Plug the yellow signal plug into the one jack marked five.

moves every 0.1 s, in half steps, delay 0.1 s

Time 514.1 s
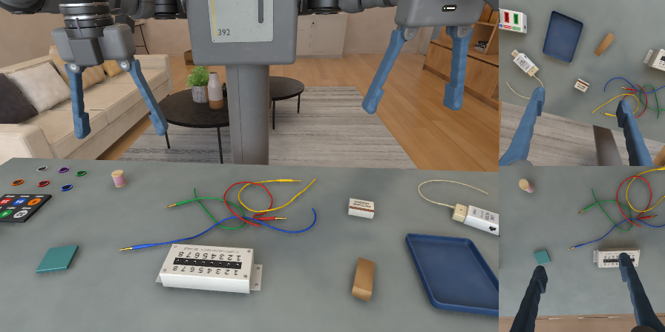C532 R443552362500600500600500502124e381494417 L567545362500600500400500498124e625497419

hold
R511506506500498500500
R527512518500492500494
R553524531500486500500
R575534544500480500487
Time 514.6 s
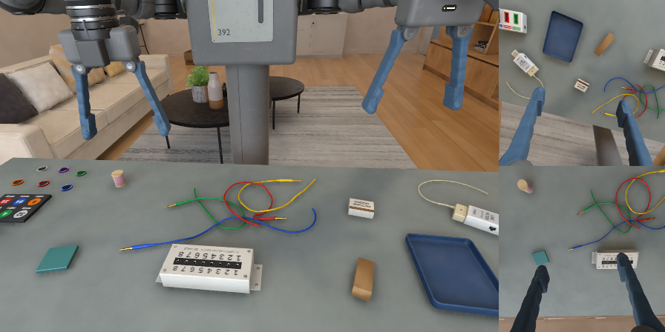C532 R445553363500600500600500504118e382494417 L567545362500600500400500498124e625497419

R593546556500474500500
R605552564500468500485
R612556570500466500500
R616556571500464500484e561542463
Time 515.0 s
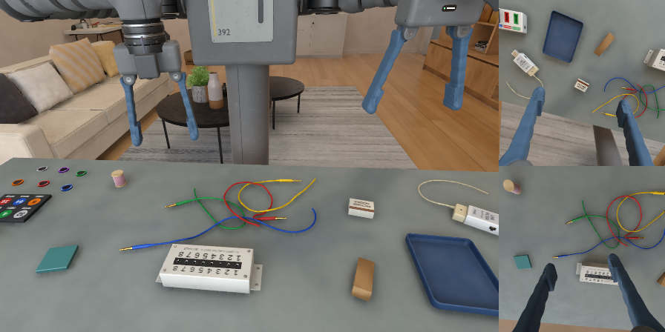C532 R461561372500600500598500520090e387498414 L567545362500600500400500498124e625497419

R616558571500462498500
R614560570500460498482
R614562570500458498500
R614564570500456498479
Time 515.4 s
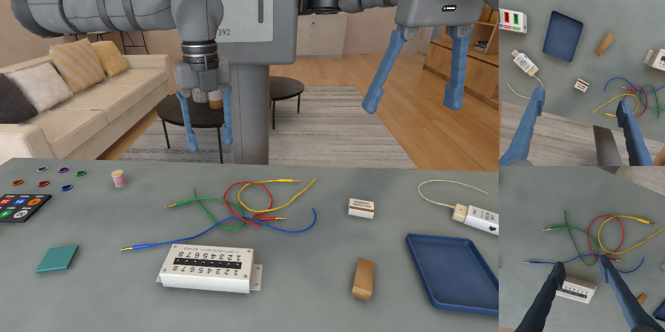C532 R482572386500600500590501543057e401506406 L567545362500600500400500498124e625497419

R615566568500452498500e595562474
R613568568500450500477e598568479
R611570567500446500500e600574488
R609574567500442498500
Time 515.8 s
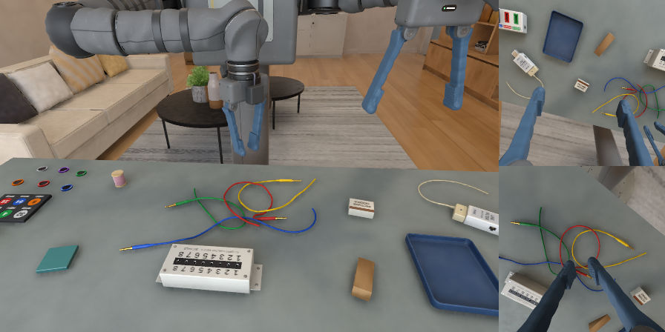C532 R501583397499600500574501567018e418517402 L567545362500600500400500498124e625497419

R605580564500432498500
R600586561500424498500
R585586552498420498500
R565578540498422498500e563586529
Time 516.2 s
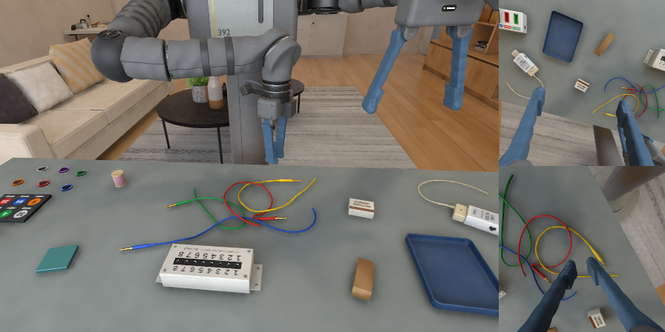C532 R517597408500600501541500591018e434530404 L567545362500600500400500498124e625497419

R542564525498432498500
R522548513498446500500
R511532506500464500500
hold
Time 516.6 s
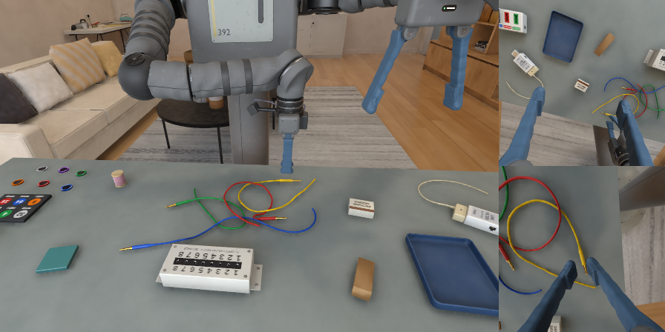C532 R523606411500600500508500600018e440540408 L567545362500600500400500498124e625497419

hold
hold
hold
R500516500498500500492
R500530500
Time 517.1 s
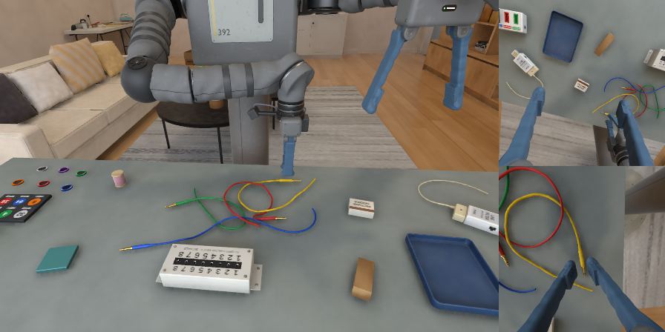C532 R523607411500600500505500600018e440541408 L567545362500600500400500498124e625497419

R500540500
R500536500
R500530500
R500522500
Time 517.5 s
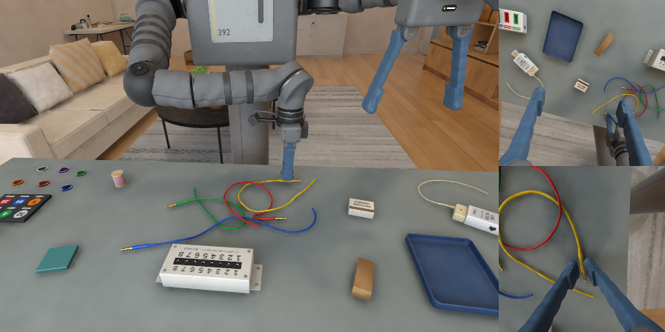C532 R523613411500600500505500600010e440545410 L567545362500600500400500498124e625497419

R500516500
R498514500
hold
hold
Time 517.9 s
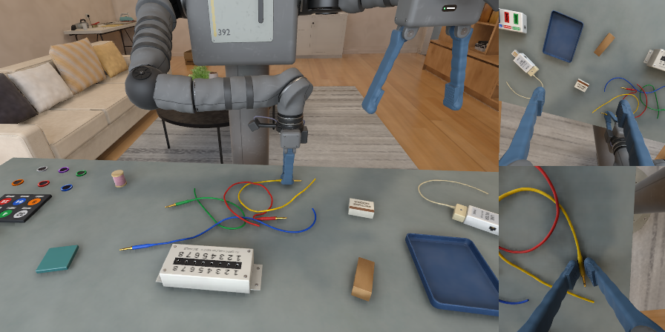C532 R523616411500600500505500600010e440546411 L567545362500600500400500498124e625497419

hold
R498506500500500500497
hold
R498506500500500500496
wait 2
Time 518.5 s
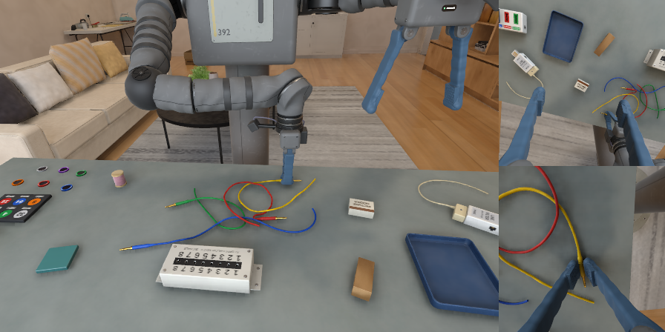C532 R523616411500600500505500600006e440546411 L567545362500600500400500498124e625497419

R500504498
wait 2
R500500498
R500494498
R500484500e498496498
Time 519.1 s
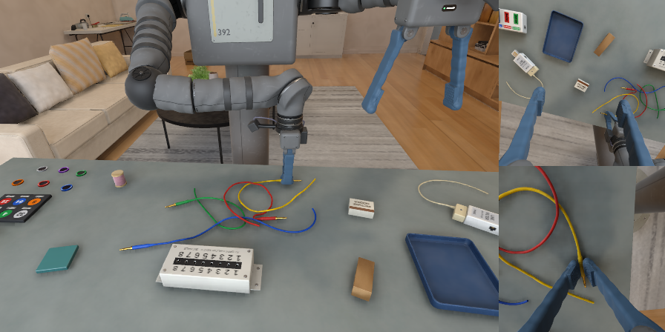C532 R523616411500600500505500600006e440546411 L567545362500600500400500498124e625497419

R498474502
R491462504500494500500
R480452508500484500500
R454446515500472500500
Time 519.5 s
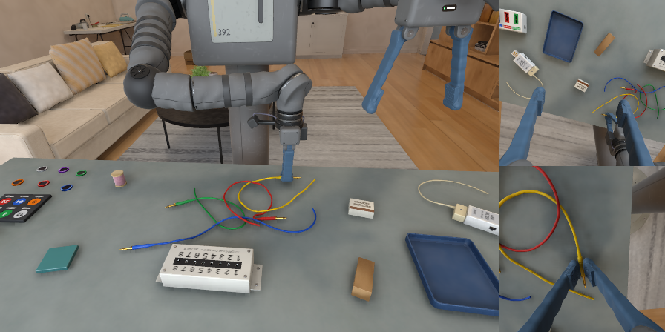C532 R523612411500600500504500600006e439545410 L567545362500600500400500498124e625497419

R427448526502462500500
R397460534502454500500e402482499
R376472538502448502500e381492513
R362480535502444502500e369498524
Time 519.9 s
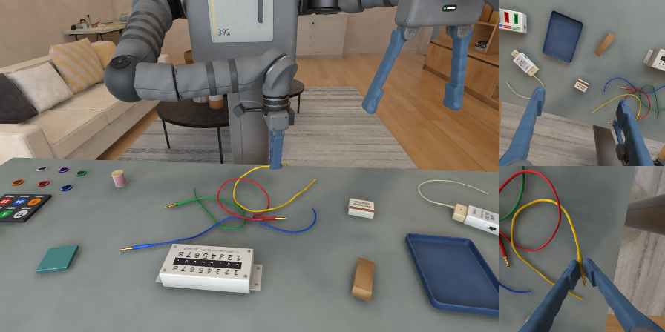C532 R510603415501600499482501598006e424540408 L567545362500600500400500498124e625497419

R358482528502442502500
R355482520502442502500
R354482515502442502500
R353482511500442502500e355488573
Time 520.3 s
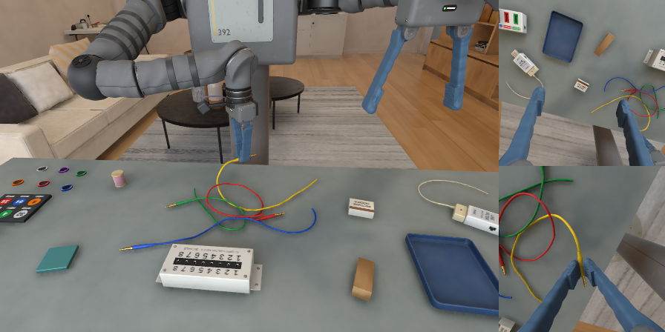C532 R490600419501600500454501589006e406539412 L567545362500600500400500498124e625497419

R351480509500440502500e358488586
R353480499502440502500
R356480483502442502500
R363480462502442502500
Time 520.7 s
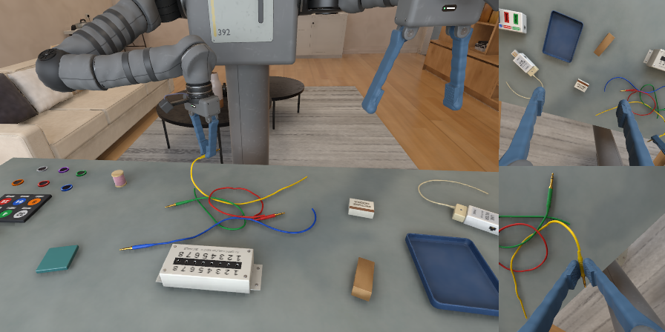C532 R462597420501600500424501565006e376536430 L567545362500600500400500498124e625497419

R369478441498442502500
R382478419489444506500
R395480403478444510500
R408482391462446515500
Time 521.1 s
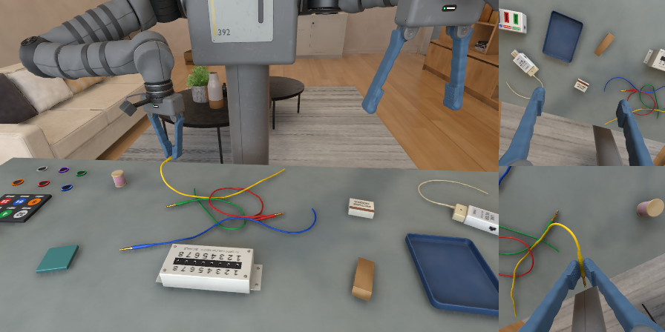C532 R444593412501600498409501541006e365532441 L567545362500600500400500498124e625497419

R417482385448446516500
R435482379438448512500
R457482371435448507500
R492486368432448503500
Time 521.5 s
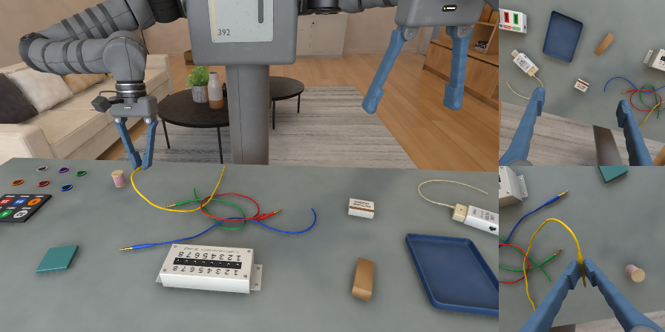C532 R430591393498596474401501511006e358531451 L567545362500600500400500498124e625497419

R529488369431448496500
R563492380431446490500
R587494391431446486500
R604496401435446481500
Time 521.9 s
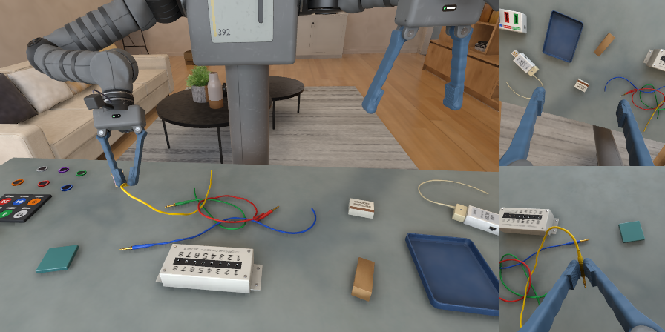C532 R431589371511581442402501482006e357536458 L567545362500600500400500498124e625497419

R611496406436446475500
R614496411439446469500
R613498415440446465500
R615500417442446462500
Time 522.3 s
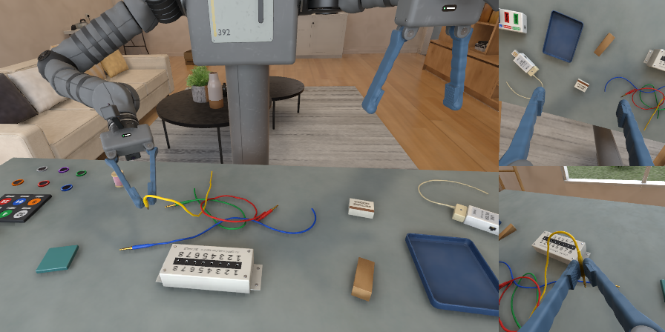C532 R448589355540554426412501453006e361544459 L567545362500600500400500498124e625497419

R612506421447448459500
R602510429453452458500
R590518439461456459500
R568524457471468470500e591534423
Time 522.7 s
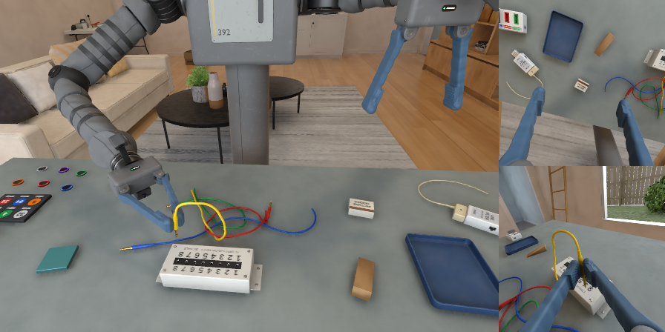C532 R466589341569520431429500429005e371552449 L567545362500600500400500498124e625497419

R549528469484478480500e575526442
R528520483492490490500e545516468
hold
hold
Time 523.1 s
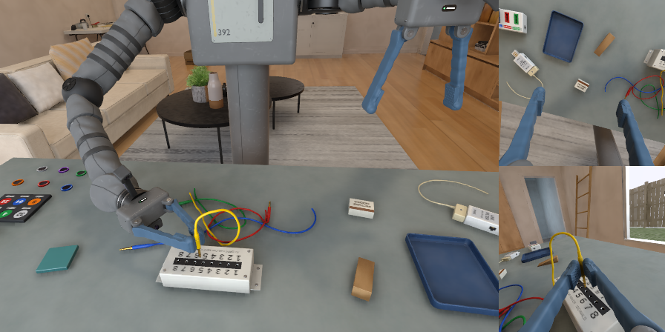C532 R475593335581501441441500419005e384557438 L567545362500600500400500498124e625497419

hold
hold
hold
R500506500500500498500
R498510502498500498500
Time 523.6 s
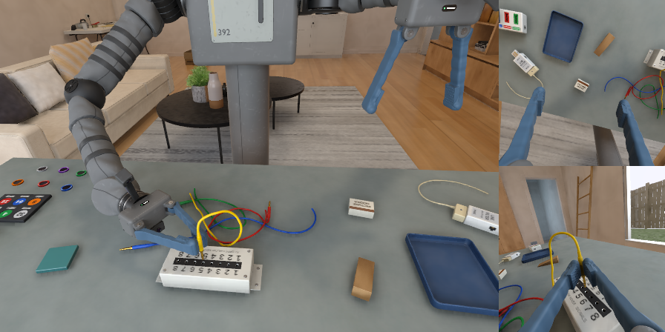C532 R476594334581500441441500419005e385557438 L567545362500600500400500498124e625497419

R500512502
R498512500
R500512500
R500512500
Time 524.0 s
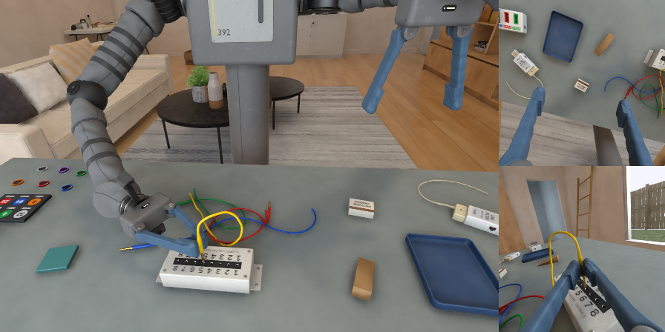C532 R476596335581499441441500419005e387559438 L567545362500600500400500498124e625497419

R500512500
R500512500
R500514500
R500514500
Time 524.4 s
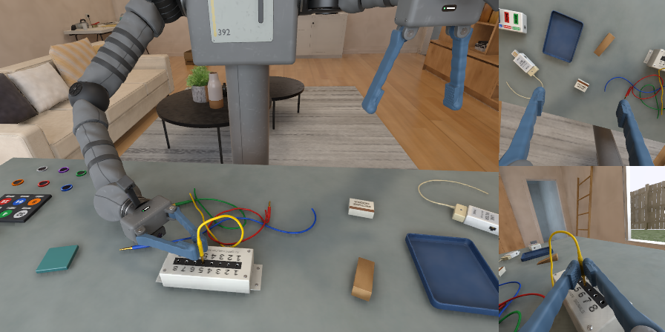C532 R476597335581499441441500419005e388560438 L567545362500600500400500498124e625497419

R500514500
R500516500
R500514500502500500500
hold
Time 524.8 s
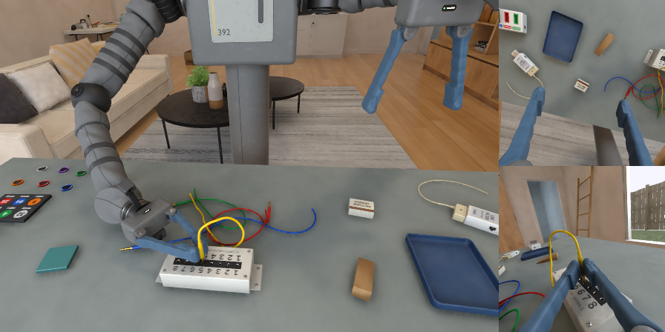C532 R476599335581498441441500419005e389561438 L567545362500600500400500498124e625497419

R500506502
hold
hold
R500504502500500500507
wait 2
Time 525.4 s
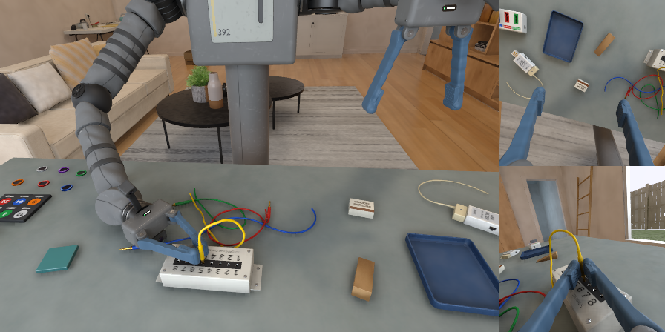C532 R476600335581498441441500419005e389561438 L567545362500600500400500498124e625497419

hold
hold
hold
R502492498
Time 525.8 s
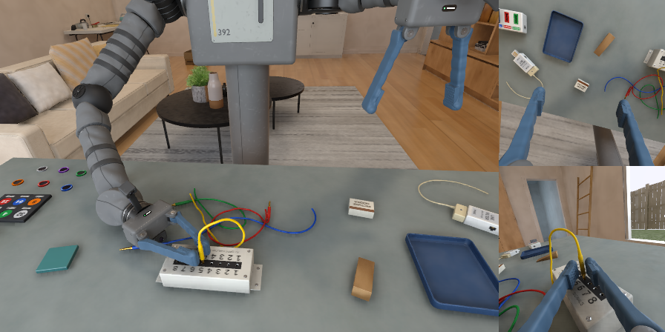C532 R476600335581499441441500419013e389561438 L567545362500600500400500498124e625497419

R505480495
R505476495
R505482497
hold
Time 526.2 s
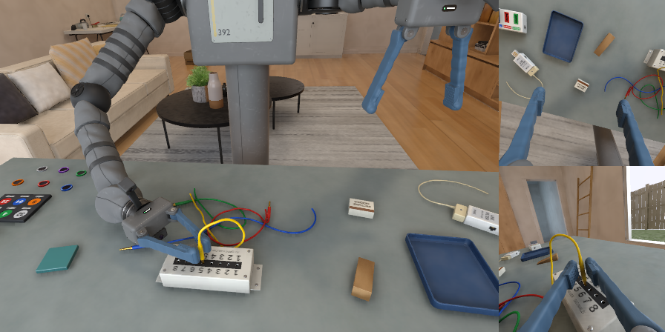C532 R476597334581499441441500419013e389560438 L567545362500600500400500498124e625497419

hold
hold
R500500500500500500487
hold
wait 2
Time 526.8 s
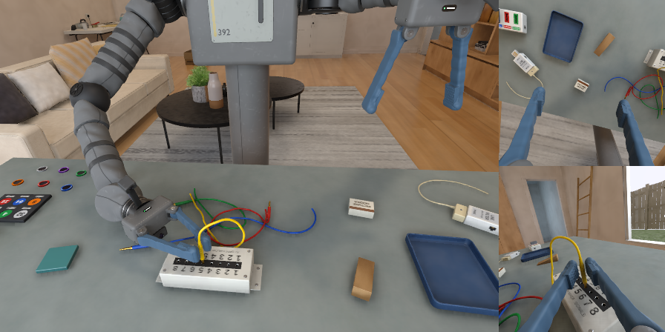C532 R477597334581499441441500419013e388560438 L567545362500600500400500498124e625497419

hold
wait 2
R500506502
R500512502
R500518502502500500500
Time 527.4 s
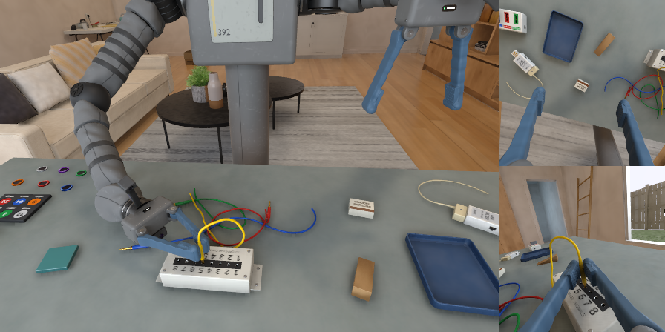C532 R477597334581498441441500419006e388560438 L567545362500600500400500498124e625497419

R498524502504500503500
R498526502
R497528504
hold
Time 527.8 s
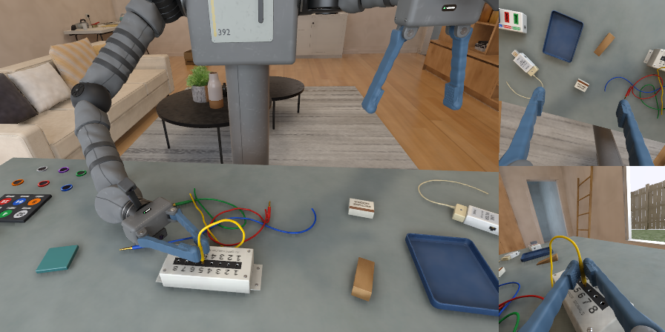C532 R477598334581499442442500419006e389560437 L567545362500600500400500498124e625497419

R497522505
R497518504
R497520504
R497522504
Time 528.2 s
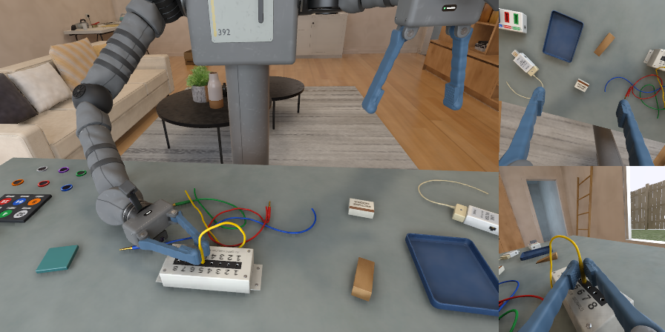C532 R477599334581498441441500419006e390561437 L567545362500600500400500498124e625497419

hold
R500514502502500502500
R500506502500500500500
R500502502
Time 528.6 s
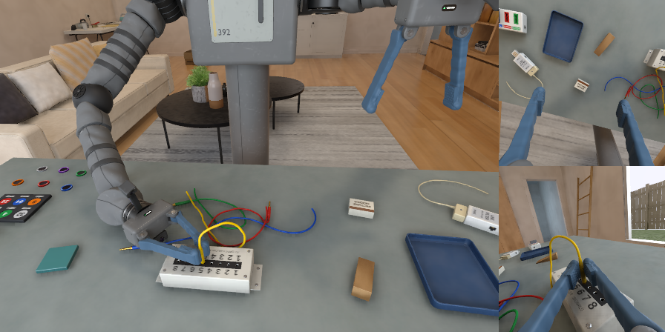C532 R477599334581498442442500419006e390561437 L567545362500600500400500498124e625497419

R500500500
hold
hold
R500500500500500500514
R500500500500500500529
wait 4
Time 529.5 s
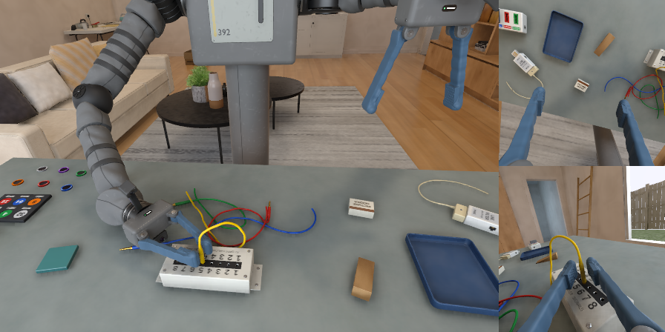C532 R477599334581498442442500419030e390561438 L567545362500600500400500498124e625497419

hold
R500500502
R493498507
R483498513
R469492522e466488518
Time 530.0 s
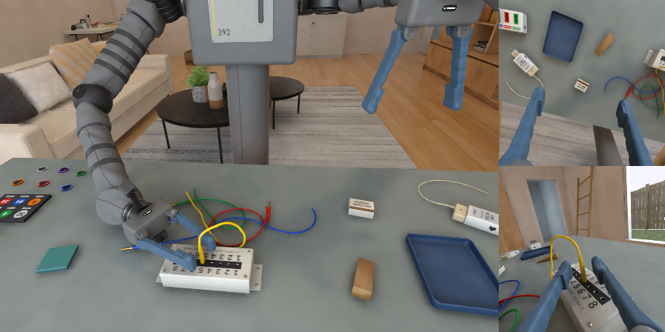C532 R476599335581498442441500419035e389561438 L567545362500600500400500498124e625497419

R457488532e454482527
R445476540
R438466547
R438450547
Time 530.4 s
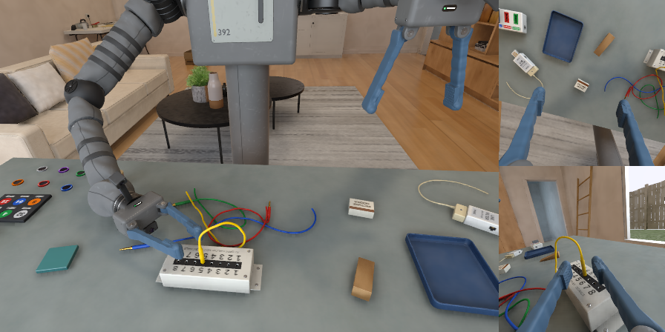C532 R469597340581499441441500419035e382559442 L567545362500600500400500498124e625497419

R442440543
R457440532
R471448521
R485466511
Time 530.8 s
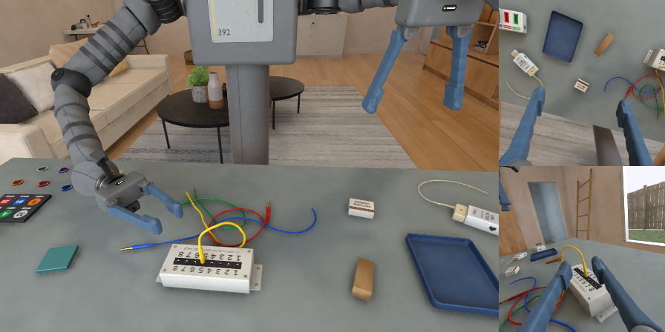C532 R459586347581499441441500419035e369551451 L567545362500600500400500498124e625497419

hold
hold
hold
hold
L481510504500504500500
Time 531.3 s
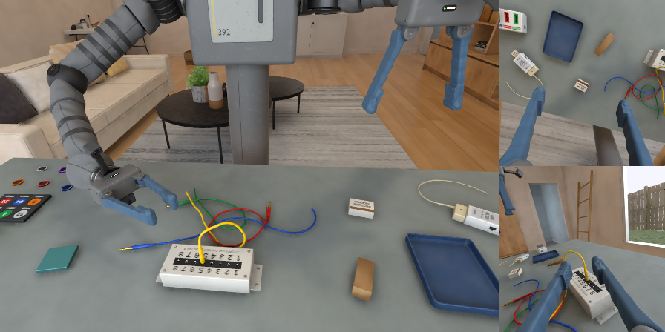C532 R458584347581498441441500419035e368550452 L567545362500600500400500498124e625497419

L457522510500508500492
L425538515500514500500
L404548521500520500477
L385558526500524500500
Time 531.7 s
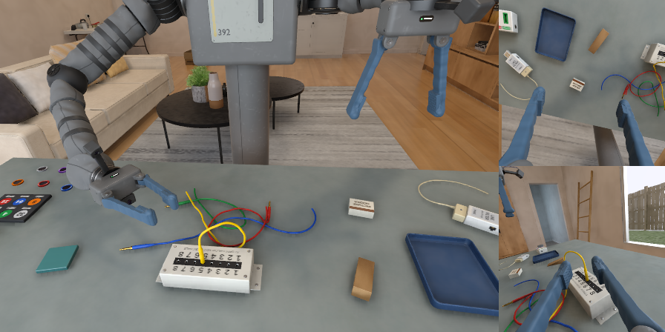C532 R458584347581498442442500419035e368550451 L559549363500600500400500503124e623498416

L374566528500528500460
L368570528500530500500
L367574530500532502481e418552441
L367576530500534502500e413558444
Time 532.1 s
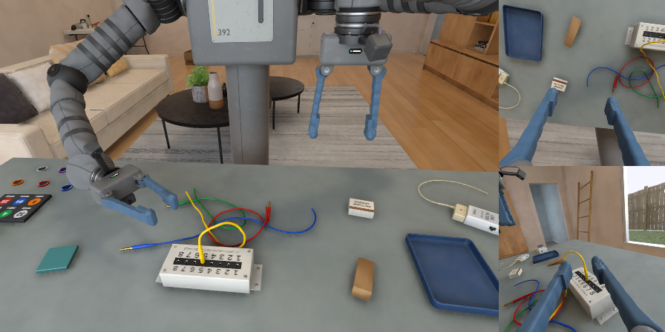C532 R458584347581498441441500419035e368550451 L535561368501600500402501521068e609504404

L367578530500534502477e406564448
L370578529500536502500e401564453
L370580529500538502471e398568461
L374584529500542502500e394572470
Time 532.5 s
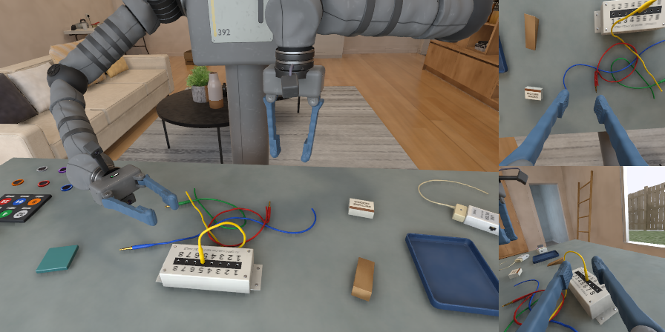C532 R458584347581498441441500419035e368550451 L513575373501600500409501541029e593515396

L376588528500546502487e392578478
L380596527500552502500
L387600524500558502500
L404602521498562502500
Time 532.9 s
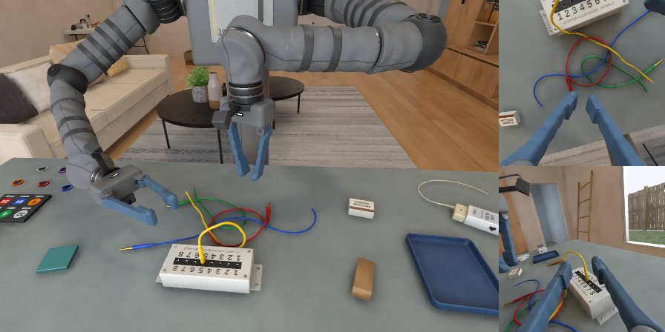C532 R458584347581498441441500419035e368550451 L495588376501600501421500562016e579524393

L423598517498562502500
L451582512498556502500
L474564507498546502500
L489538502498528502500
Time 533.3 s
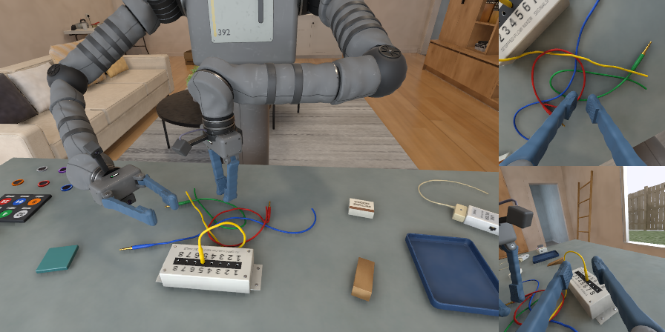C532 R458584347581498441441500419035e368550451 L483604379501600500449500586016e564539395

hold
L500506498
L502502498500502500500
hold
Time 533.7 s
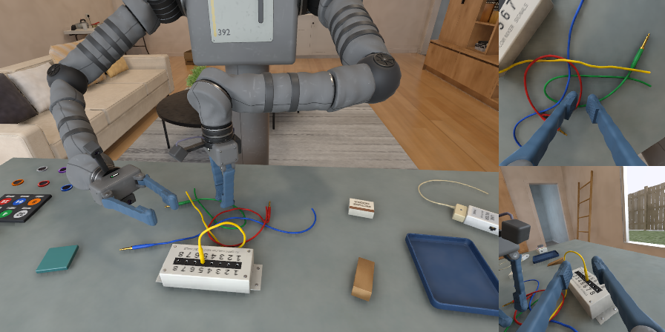C532 R458584347581498442442500419035e368550451 L482607379500600500454500589016e564541396

hold
hold
L500514498500500500496
L499528496e498524512
L498540498
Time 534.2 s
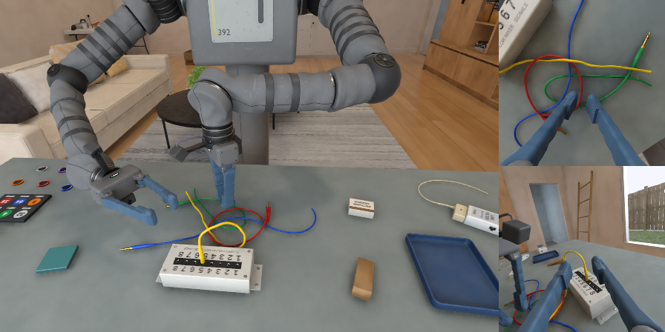C532 R458584347581498442442500419035e368550451 L482608379500600500455500589016e564542397

L498540500
L500534500
L500526500500500500488
L500516500
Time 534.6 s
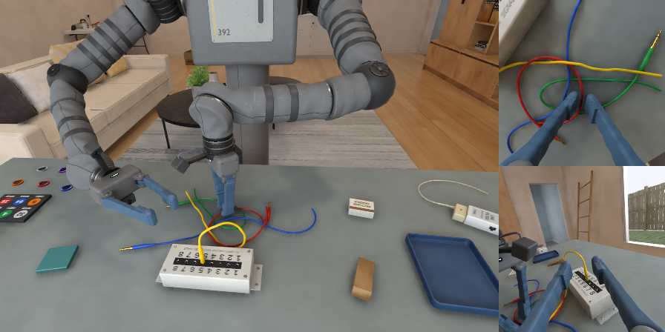C532 R458584347581498441441500419035e368550451 L482613379500600500455500589012e563546398

hold
hold
L500500500
L500494500
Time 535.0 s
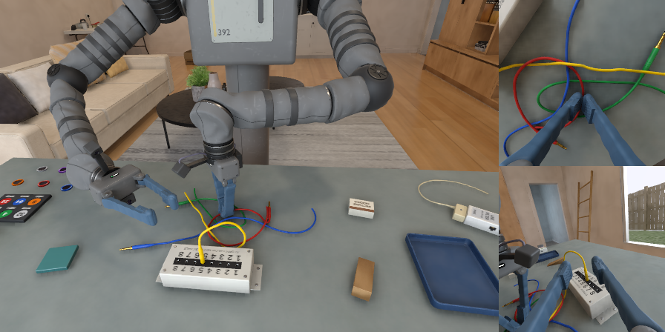C532 R458584347581498442442500419035e368550451 L482615379500600500455500589001e563547399

L500488502
L502488511500508500500
L505490524500520500500
L510494541500536500500
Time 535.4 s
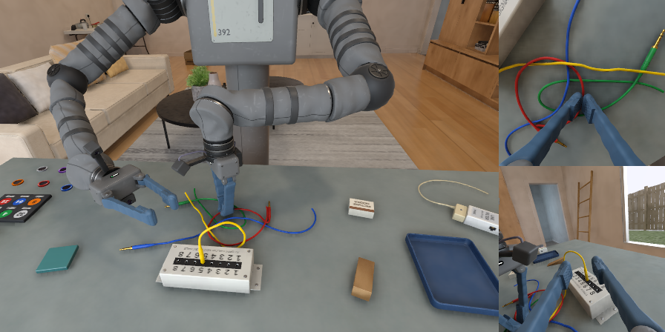C532 R458584347581498442442500419035e368550451 L482614380500600500457500590001e564546399

L516494550500550500500
L523494558500562500500
L529494559500568500500
L534494556500572500500e538512514
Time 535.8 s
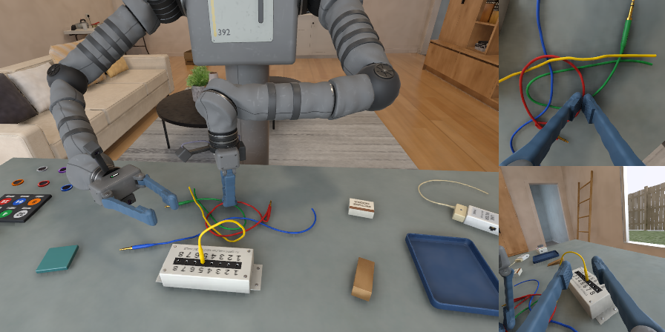C532 R458584347581498442442500419035e368550451 L485613388500600499484501599001e569547400

L537496548502572500500e540512514
L541498541502572498500e542512517
L546502536502572498500
L549504530500572498500
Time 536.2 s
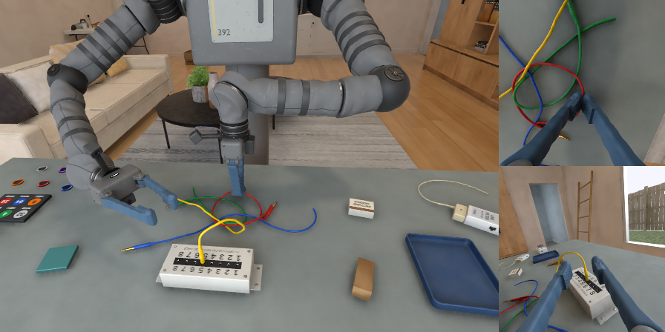C532 R458584347581498442442500419035e368550451 L491612396500600500526500597001e576549402

L551506522500572500500
L554508517500574500500
L555510509500572498500
L553512502500566498500
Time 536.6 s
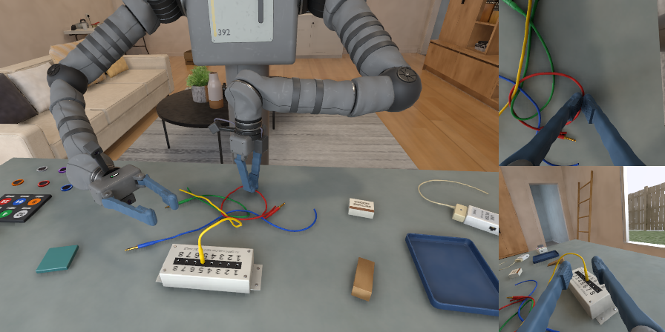C532 R458584347581498442442500419035e368550451 L499613400500600500559501581001e582550405

L547512499502560498500e542508525
L538510495502548500500
L527506495500536500500
L515504497
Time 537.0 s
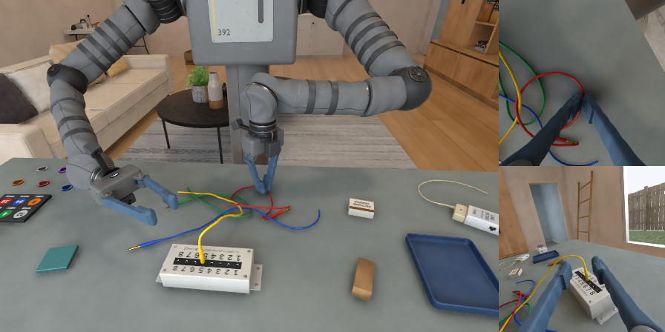C532 R458584347581498442442500419035e368550451 L507615400500600500585500553001e591551410

hold
L502500498
L500500500500502500500
hold
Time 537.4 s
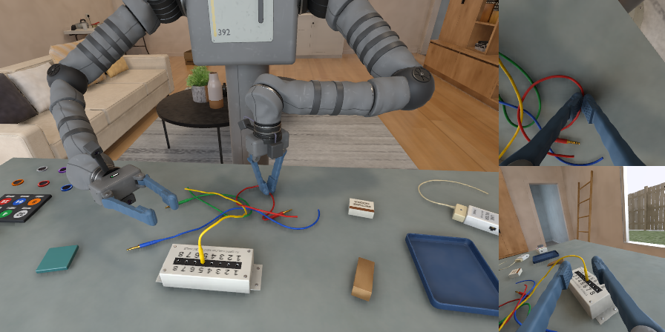C532 R458584347581498442442500419035e368550451 L509615400500600500588500548001e592551410

L500500500
hold
hold
hold
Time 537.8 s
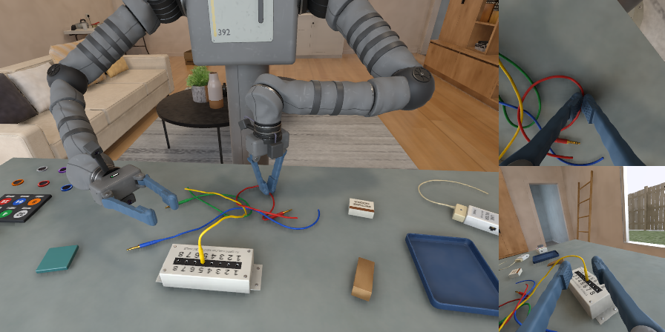C532 R458584347581498442442500419035e368550451 L509615400500600500588500547001e592551410

hold
hold
L500500500500500500515
hold
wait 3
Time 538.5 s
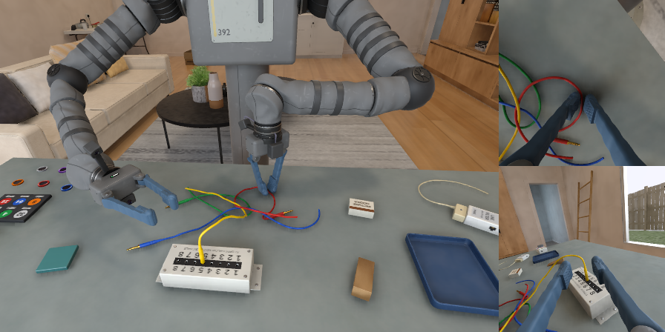C532 R458584347581498442442500419035e368550451 L509615400500600500588500547016e592551410

hold
L500496498
L503486496
L510474490500502500491
L526466473500514500500
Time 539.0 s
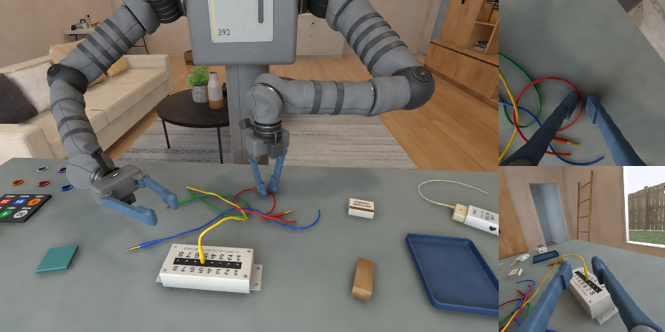C532 R458584347581498442442500419035e368550451 L509615399500600500588500547016e592551410

L542468455500528500500
L555478442500538500500
L557494440500542500500
L546510452500540500500
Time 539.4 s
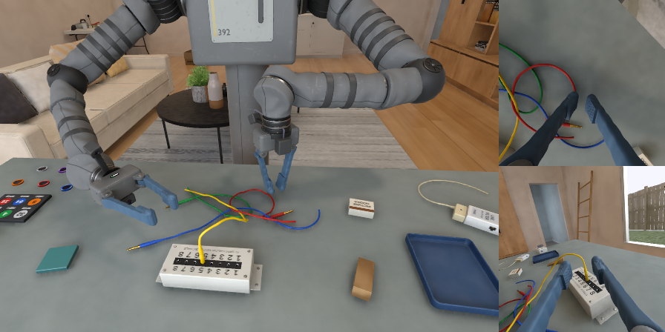C532 R458584347581498442442500419035e368550451 L515609393500600500593500536005e597547410

L531520468500534500500
L516518483500524500500
hold
hold
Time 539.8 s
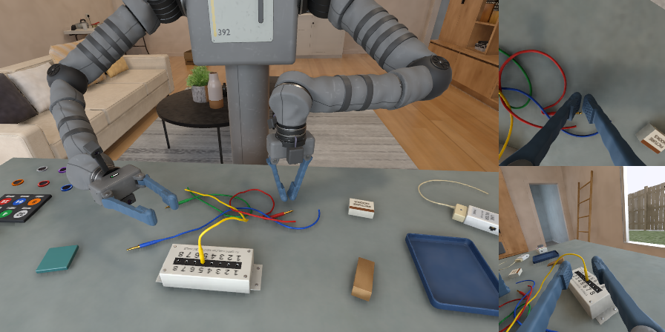C532 R458584347581498442442500419035e368550451 L521612387500600500599500516004e601547412

hold
hold
L499508496
L500518492
L497520483
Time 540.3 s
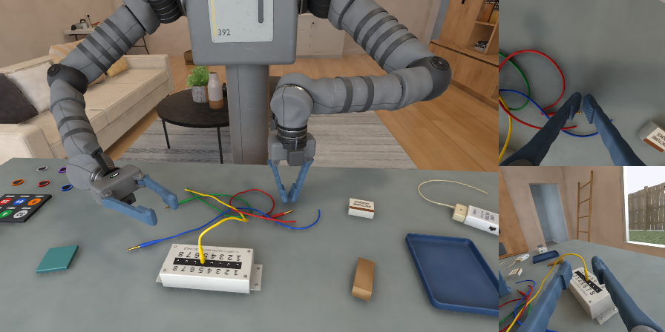C532 R458584347581498442442500419035e368550451 L521612387500600500599500514004e601547412

L498516479
L498510471
L497504467
L497502465e487506495
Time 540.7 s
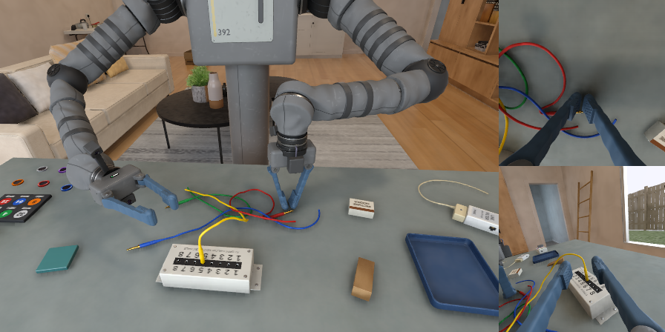C532 R458584347581498441441500419035e368550451 L521615383500600500599500514004e599548412

L499500467
L500500478
hold
hold
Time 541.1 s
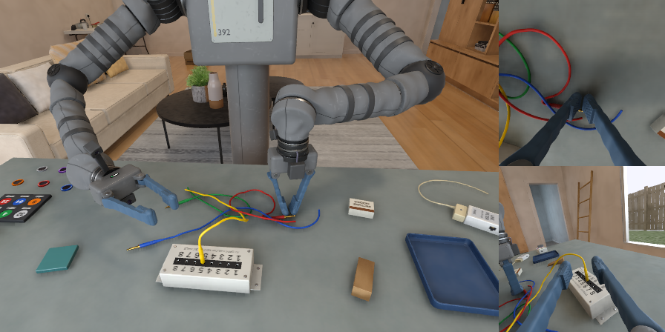C532 R458584347581498442442500419035e368550451 L521615378500600501599500514003e597549411

hold
hold
L502496509
L505484517
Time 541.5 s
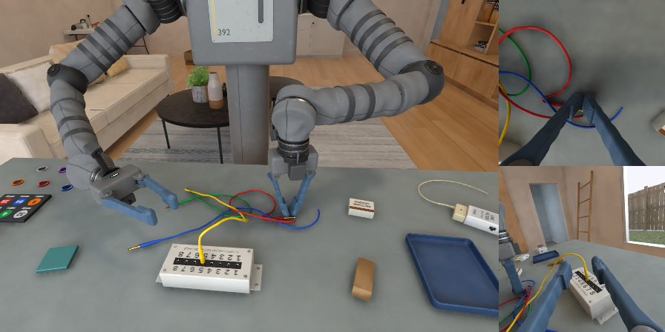C532 R458584347581498442442500419035e368550451 L521615377500600500599500514004e597549411

L509462526
L517438528500500498515
L533412527
L551394522500500500534
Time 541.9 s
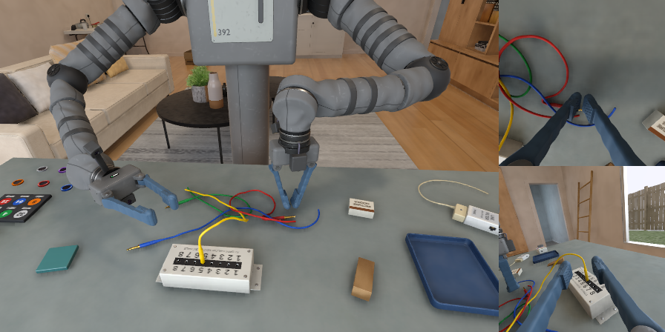C532 R458584347581498442442500419035e368550451 L522608382500600500599500514004e602543411

L573388515
L590392508500500500540
L606404501502500498535
L617418497
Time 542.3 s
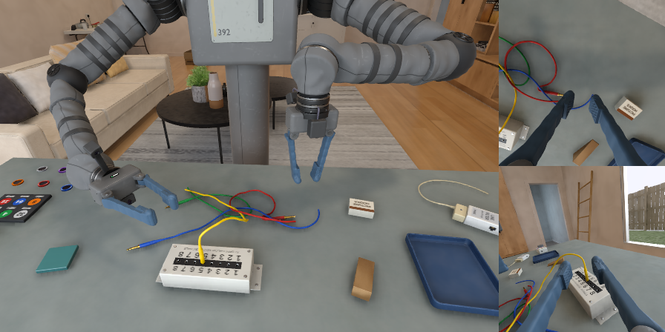C532 R458584347581498442442500419035e368550451 L532592384499600499599501514041e611533412

L607440495
L588458497
L555478499
hold
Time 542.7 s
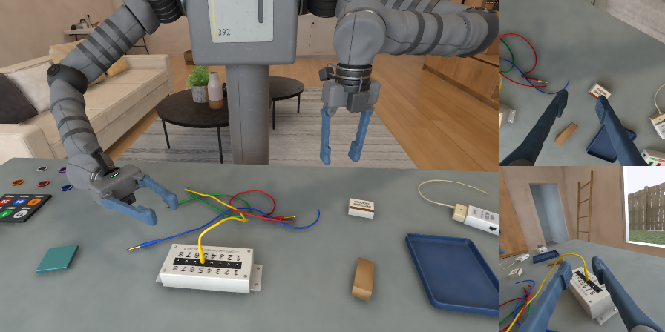C532 R458584347581498442442500419035e368550451 L551580384500600499599500514050e626522423

hold
hold
hold
hold
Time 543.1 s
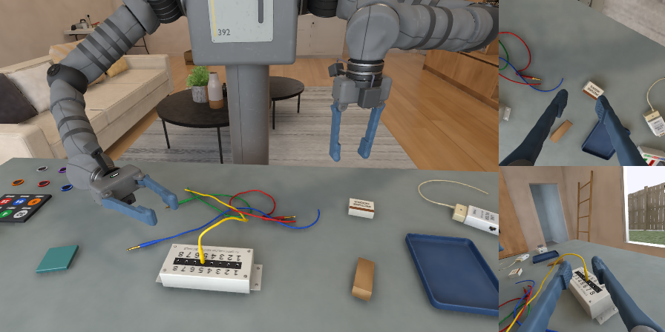C532 R458584347581498442442500419035e368550451 L553580384500600500599500514050e626522423

hold
hold
hold
hold
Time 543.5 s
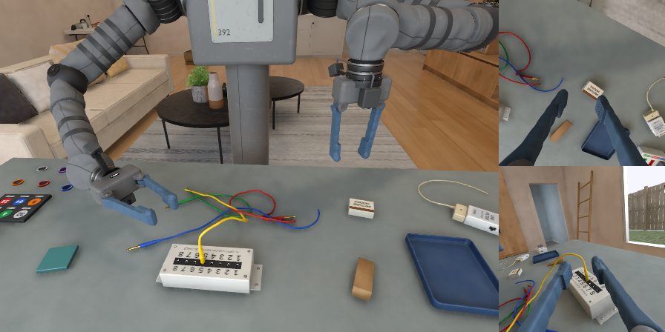C532 R458584347581498442442500419035e368550451 L553580384500600500599500514050e626522423

hold
hold
hold
hold
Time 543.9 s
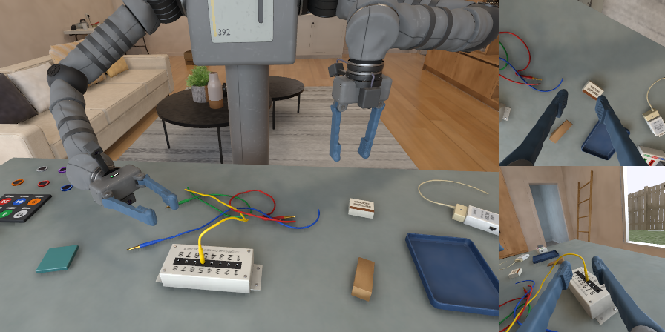C532 R458584347581498442442500419035e368550451 L553580384500600500599500514050e626522423

done
